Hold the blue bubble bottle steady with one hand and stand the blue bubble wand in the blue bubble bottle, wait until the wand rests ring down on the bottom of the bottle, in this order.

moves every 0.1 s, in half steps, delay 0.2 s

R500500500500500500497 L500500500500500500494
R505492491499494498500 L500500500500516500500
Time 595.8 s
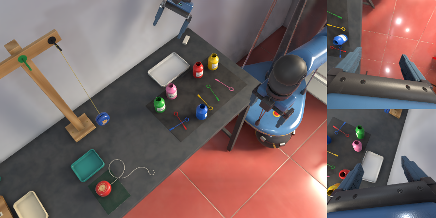C561 R486700443452578461413463534094e577678509 L565701351500600500566500425094e621666402

R514482479496486495494 L500498500500544500488
R524472463493478491500 L500498500500570500500
R532464450489472489496 L500500500500590500494
R535458444489468489500 L500500500500600500500
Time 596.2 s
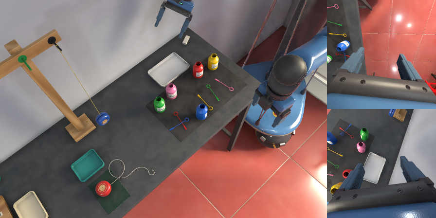C561 R488697440457579456410466528088e576678508 L565701351500600500547500412082e621666402

R535456444490466487497 L501500502500604500495
R538456445490466487500 L501500502500604500500
R538456445487466487496 L500500500500604500494
R538456445487466487500 L500500500500604500500
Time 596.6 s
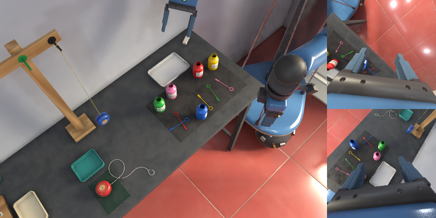C561 R497687426479577440403477504082e568676502 L565701351500600500462500407071e621666402

R538454445489466489497 L500498500500604500494
R538454447490466487500 L500498500500604500500
R536456449490466487497 L500500500500602500494
R536458449487468487500 L487496503498580501500
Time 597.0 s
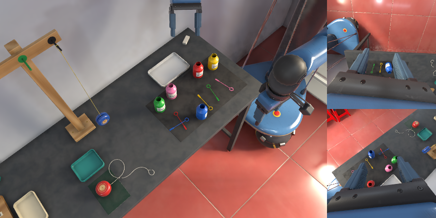C561 R504678415500573432403484483075e562674498 L565701351500600500411500454059e621666402

R537458450487468487500 L464490506494546502494
R535458454490466487500 L439482510491530505500
R532458457490466487500 L419476513488530507494
R532460460487468487500 L407472515486530508500
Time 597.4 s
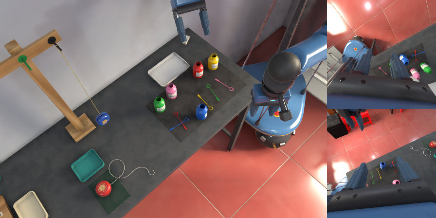C561 R512668404525566429409491460072e554669490 L559700352499600497400499504047e619665402

R531462462487468487500 L404472517486532508494
R525468467490472490500 L404472517488532507500
R520476477494478492500 L406472516488532507497
R513484487496486495500 L406470516486532508500
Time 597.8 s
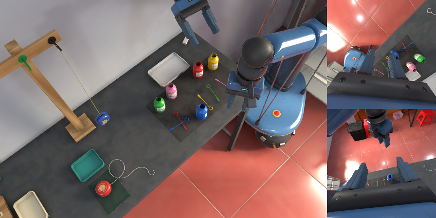C561 R519660395548557433421495439072e546663482 L538694355492599489404495528035e610660403

L407470517486532508500
L407472517486532508500
R501500502 L408472516486532508500
L411472517486532508500
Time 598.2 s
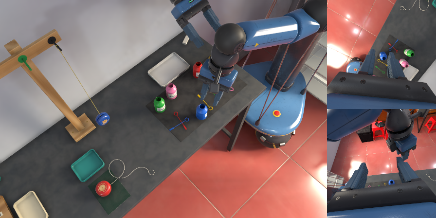C561 R521657392555554436426495433072e543659478 L517688358483597482415495552032e598651404

L413474515486532508500
L417474514487534510500
L422474514487534510500
L435480511488528507500
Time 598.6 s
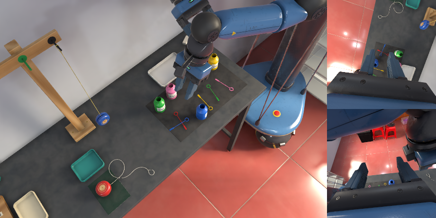C561 R522657392555554436426495433072e544660478 L497682362473594478431497572032e588640405

L452484510491520505500
L474490505495512504500
L491496502
hold
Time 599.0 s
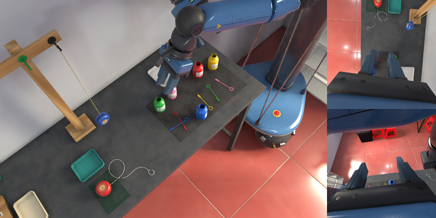C561 R521657392555554436426495433072e544660478 L484678364464590477446500584032e580630406

L502500499
hold
R500502500 L500502500
R500508500e500508500 L500508500e500510500
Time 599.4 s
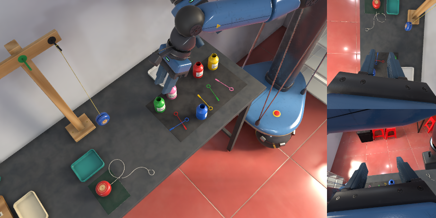C561 R522657392555554436426495433072e544660478 L484678364463590477446500584032e580629406

R500516500e500518500 L500514500e500520500
R500522500e500526500 L500524500e500528500
R500530500e500532500 L500530500e500534500
R500538500e500538500 L500538500e500540500
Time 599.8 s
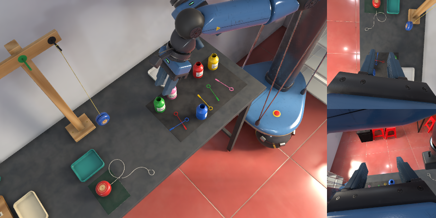C561 R522660392555554436426495433072e544662478 L484681364463590477446500584032e580631406

R500544500e501542502 L500544500e500544500
R501550502e502544503 L500550500e501544502
R501552502e502544503 L501552502e503544500
R500544500e501542502 L501544502e501542502
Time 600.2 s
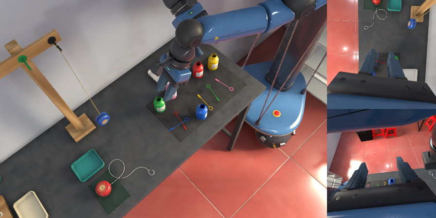C561 R522671392555554436426495433072e544673478 L484692364463590477446500584032e580642406

R500538500e500540500 L500538500e500542500
R500540500e500542500 L500540500e500542500
R500542500e501542502 L500544500e500544500
R500542500e501542502 L500544500e500544500
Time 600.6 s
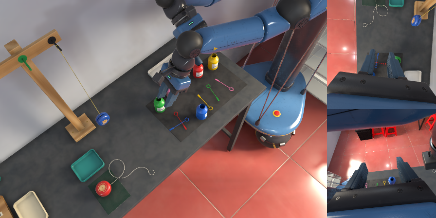C561 R521680392555554436426495433072e544680478 L484700364463590477446500584032e580649406

R501544502e501542502 L500542500e500544500
R501540502e500542500 L501538502e500544500
R500540500e500542500 L501540502e500544500
R500542500e500542500 L500542500e500544500
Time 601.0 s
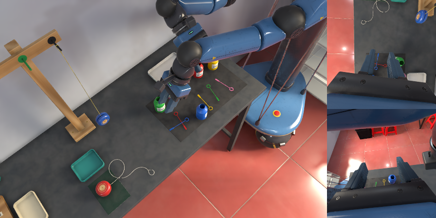C561 R521690392555554436426496433072e544689478 L484710364463590477446500584032e580658406

R502544499e500544500 L500544500e500544500
R500544500e500544500 L500544500e502544499
R501542502e500542500 L500544500e502544499
R501538502e500542500 L500538500e500544500
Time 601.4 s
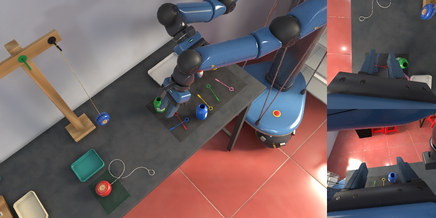C561 R522699392555554436426495433072e544699478 L484720364463590477446500584032e580668406

R500542500e500542500 L503540500e500544500
R500540500e500540500 L501540502e500542500
R501538502e500540500 L500540500e500542500
R500540500e500542500 L500540500e500542500
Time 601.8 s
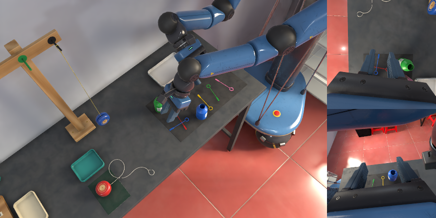C561 R521710392555554436426496433072e544711478 L484731365464590477446500584032e580680406

R500544500e500542500 L500542500e500542500
R500542500e500542500 L500540500e500542500
R501540502e500542500 L500540500e500542500
R503540500e500542500 L500542500e500544500
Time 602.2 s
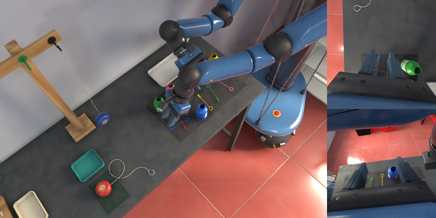C561 R521718392555554436426495433072e544718478 L484739364463590477446500584032e580687406

R502542499e500542500 L500542500e500544500
R500538500e499542498 L500538500e500544500
R500532500e496540498 L500530500e500544500
R500524500e499530498 L501522502e500534500
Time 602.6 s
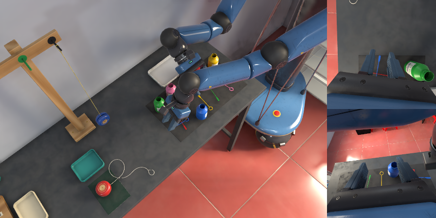C561 R522728392555554436426495433072e544728478 L484748364463590477446500584032e580697406

R501514502e500516500 L501514502e500520500
R501506502 L501508502
hold
L500500500
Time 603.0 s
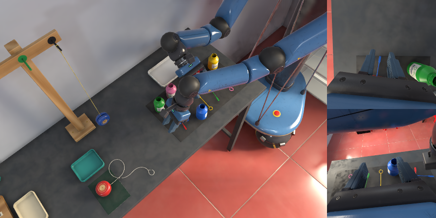C561 R521732392555554436426495433072e543734478 L484753364463590477446500584032e580704406

hold
hold
L502510499500500500492
L502522499
L502526499
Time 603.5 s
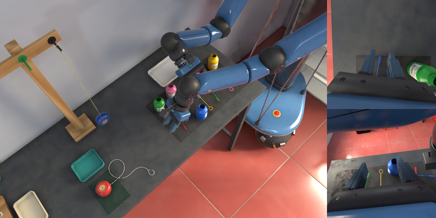C561 R521732392555554436426495433072e544734478 L483753364463590477446500584032e580704406

L500524500
L500520500500502503500
L500514500
L500506500500500500500
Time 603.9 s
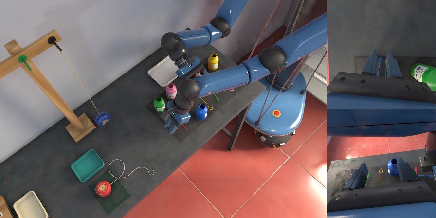C561 R522732392555554436426495433072e544734478 L484758364464590477446500584024e580704406

hold
hold
L500502500500500500476
hold
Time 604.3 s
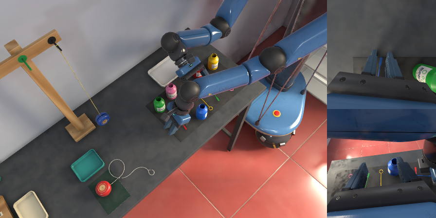C561 R522732392555554436426495433072e544734478 L484760364463590477447500585024e580704405

hold
hold
hold
hold
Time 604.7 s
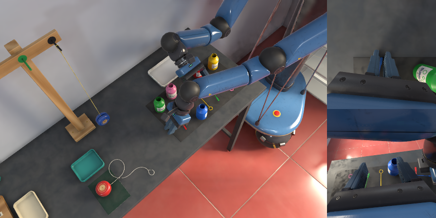C561 R522732392555554436426495433072e544734478 L484760364463590477447500585008e580704405

L500502500
hold
L500500500
L500484500
L503462500
L509438495502492503500
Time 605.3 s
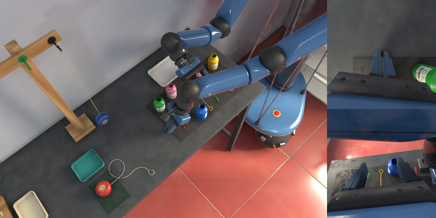C561 R522732392555554436426495433072e544734478 L484759364463590477447500585005e580704406

L519422492505486503500
L533412487508482504500
L542410479509478505500
L551414475509478505500
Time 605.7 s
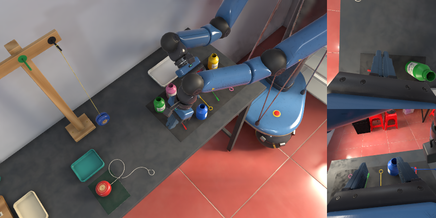C561 R521732392555554436426495433072e544734478 L487745363462590477441496581005e582707405

L557420475510482503500
L549436479507486502500
R499500496 L536456484504490502500
R490504477503496500500 L520478490503494500500
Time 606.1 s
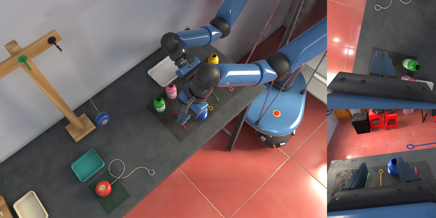C561 R522732392555554436426495433072e544734478 L498726358462590477430489571005e585709402

R481512456506492498500
R480520452507492499500
R485524461507494499500
R491514479
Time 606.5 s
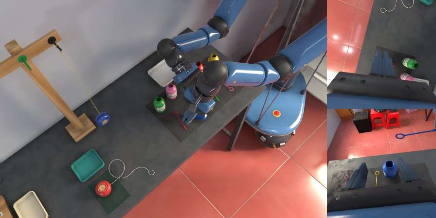C561 R519734386558555440429498430072e541730473 L502722356463590477428487568005e586709400

hold
hold
hold
R503522498501498502500 L500500500509474505500
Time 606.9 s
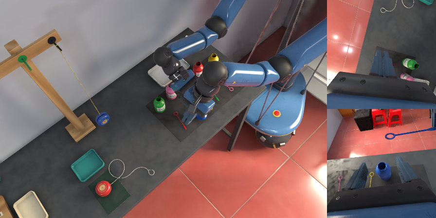C561 R517737382559556442430500428072e538725469 L501722356463590477428487568005e586709400

R506546495 L500500500520448512500
R509556493 L500498500529428518500
R511552491 L500498500536414523500
R509540493 L501500502539410523500
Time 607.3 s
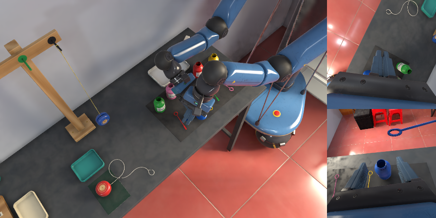C561 R518744381560557443431500428072e539726469 L501722356463590476414476544005e586709400

R506528495500500500469 L501500502540408525500
R503514498 L500498500539406523500
L500500500539406523500
L500500500539406523500
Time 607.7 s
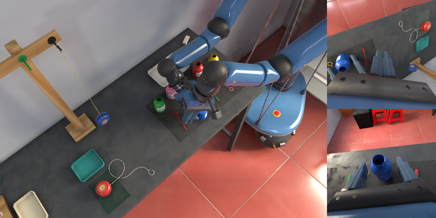C561 R520752380560557443431500427072e540727469 L501722356463590477415457470005e586709400

L501498502539406523500
L500498500538406526500
L500500500538408526500
R500500500 L500500500539408523500
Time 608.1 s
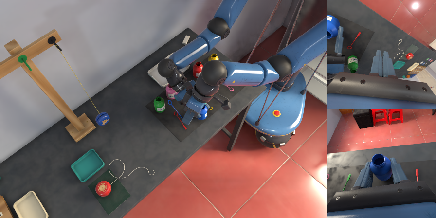C561 R520752380560557443431500428044e541728469 L501722356463590477467464413005e586709400

L500498500539406523500
L501498502540406525500
L501500502540408525500
L502500499539408523500
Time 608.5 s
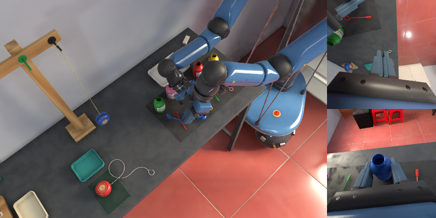C561 R520752380560557443431500428044e541728469 L501722356463590477548497412005e586709400

L500500500539406523500
L500498500539406523500
L500498500537406524500
L500500500538406526500
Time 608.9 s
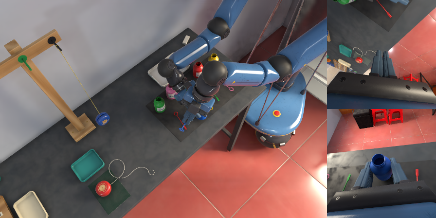C561 R520752380560557443431500428044e541728469 L501722356463590477588526460005e586709400

L501500502537414524500
L502498506532446518500
L504498512524482514500
L505498516524496517500
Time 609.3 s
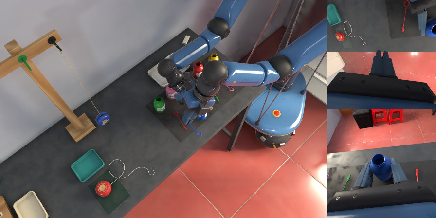C561 R520752380560557443431500428044e541728469 L501722357462590478585543530005e586709400

L506498521528498519500
L506496523530498519500
L507494522530498519500
L506494523529498520500
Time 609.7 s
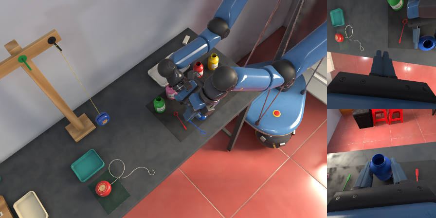C561 R520752380560557443431500428044e541728469 L502722361451587493577547543005e590713398

L507494522530498522500
L507492522532500521500
L507492522530500519500
L507490522530498519500
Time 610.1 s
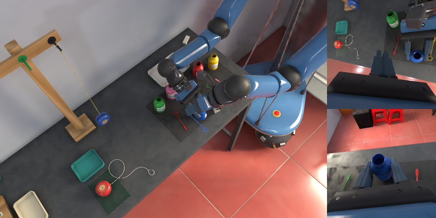C561 R520752380560557443431500428044e541728469 L504720366438577512569547555005e596719395

L507490522530498522500
L509490521530498522500
L508492519530498519500
L508490519530498519500
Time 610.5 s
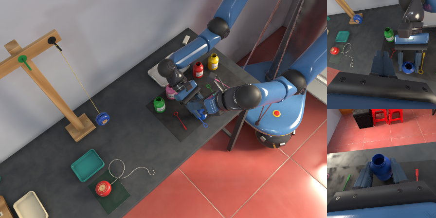C561 R520752380560557443431500428044e541728469 L506718371426562527561543567005e602724394

L508490519529498520500
L509492521529498520500
L509492518530498522500
L508492517530498522500
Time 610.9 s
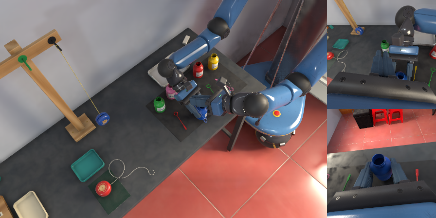C561 R520752380560557443431500428044e541728469 L507716375418542538553535577005e609731396

L508492517530498519500
L508494517530498519500
L510496515530498522500
L510498515530498522500
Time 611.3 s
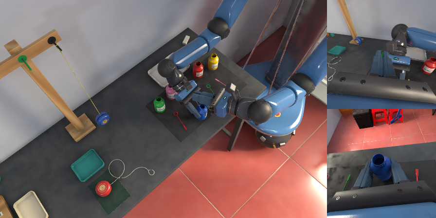C561 R520752380560557443431500428044e541728469 L509715379412519543547524585005e615737399

L508498514529498520500
L508500514529498520500
L509502511529498520500
L507504509525498516500
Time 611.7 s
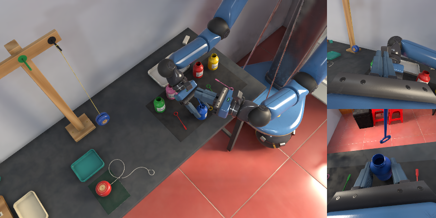C561 R520752380560557443431500428044e541728469 L511714382410495543543511590005e622742404

L505502506516498510500
L502500503508498507500
hold
hold
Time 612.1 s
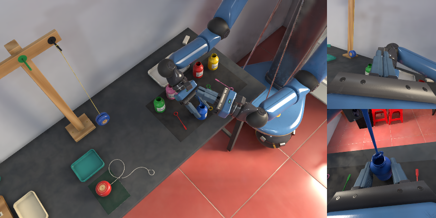C561 R520752380560557443431500428044e541728469 L512715384411478540541501591005e626745409

hold
L502510499
L503518498502502499500
L506522498
L506522498
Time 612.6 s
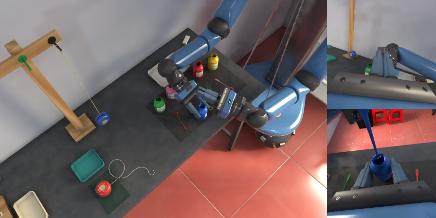C561 R520752380560557443431500428044e541728469 L513716384411478539540501592005e626745409

L506524498
L508528497
L509540495
L510550497
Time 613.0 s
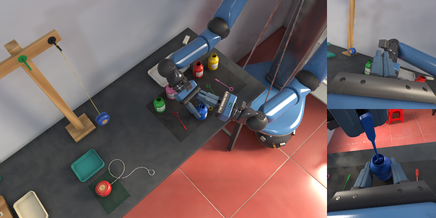C561 R520752380560557443431500428044e541728469 L514721383411478540541500591005e627746410

L509550498
L508542497
L506530498
L504520499500500500517
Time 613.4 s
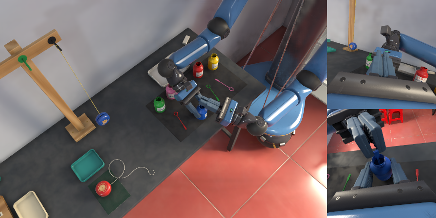C561 R520752380560557443431500428044e541728469 L516731382411478540541500591005e629746410

L502510499
hold
hold
hold
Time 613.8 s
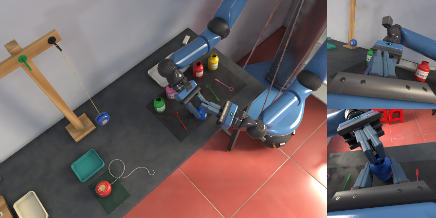C561 R520752380560557443431500428044e541728469 L517736382411478540541500591014e629747410

hold
L504500499
L521500491
L539500482
L559496474
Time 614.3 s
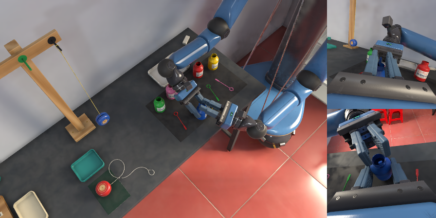C561 R520752380560557443431500428044e541728469 L517736382411478540541500591022e630747410

L572488469
L577474465
L574460467
L551452478
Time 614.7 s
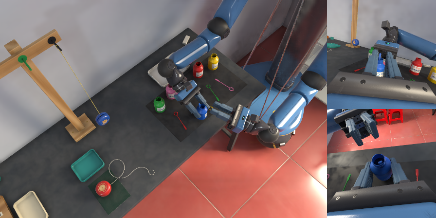C561 R520752380560557443431500428044e541728469 L529735376411478540541500591022e636749411

L527456489
L510472497
L502490499
hold
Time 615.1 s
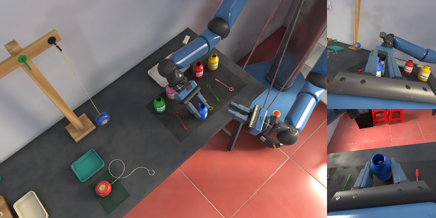C561 R520752380560557443431500428044e541728469 L541726371411478540541500591022e640750411

hold
R500500500498500501528
hold
hold
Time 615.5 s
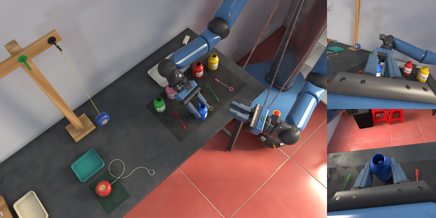C561 R520752380560557443431500428044e541728469 L541725371411478540541500591022e640749411

hold
hold
hold
R500496503
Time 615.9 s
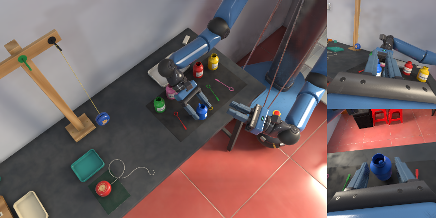C561 R520752380559557443431499428072e541728470 L541725371411478540541500591022e640749411

R493484508
R486470514
R481454518
R480442520
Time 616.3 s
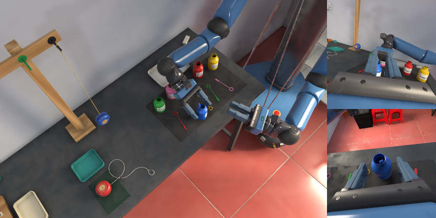C561 R519750381559557443431499428072e540728470 L541725371411478540541500591022e640749411

R482428519
R484418515
R487414513
R490416510502500499500
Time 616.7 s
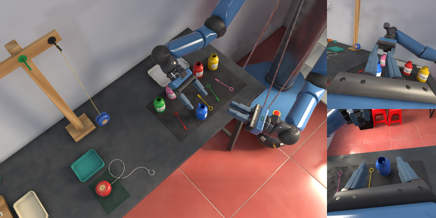C561 R514736385559557443431499428072e537726470 L541725371411478540541500591022e640749411

R495430507
R498452501
R500476500
hold
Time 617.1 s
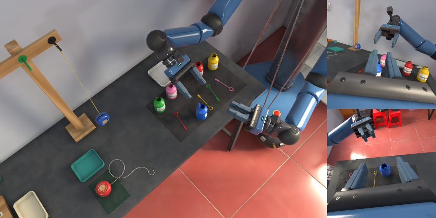C561 R512719387559557443431500428072e532720468 L541725371411478540541500591022e640749411

hold
hold
hold
hold
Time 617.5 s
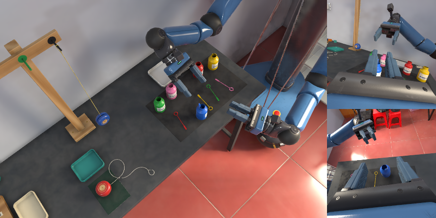C561 R512717387559557443431500428072e532719468 L541725371411478540541500591022e640749411

hold
hold
R500498500
hold
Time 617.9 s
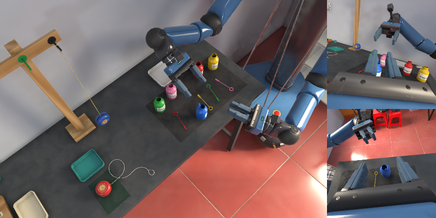C561 R512717387559557443431500428072e532719468 L541725371411478540541500591022e640749411

hold
hold
hold
hold
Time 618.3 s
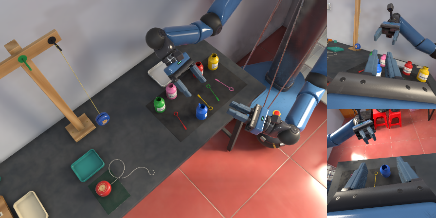C561 R512717387560557443431500428072e532719468 L541725371411478540541500591022e640749411

hold
hold
hold
hold
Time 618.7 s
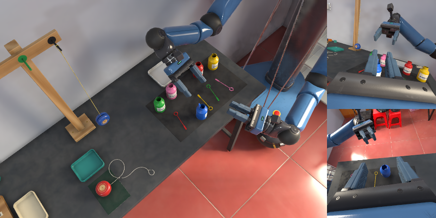C561 R512717387559557443431500428072e532719468 L541725371411478540541500591022e640749411

done
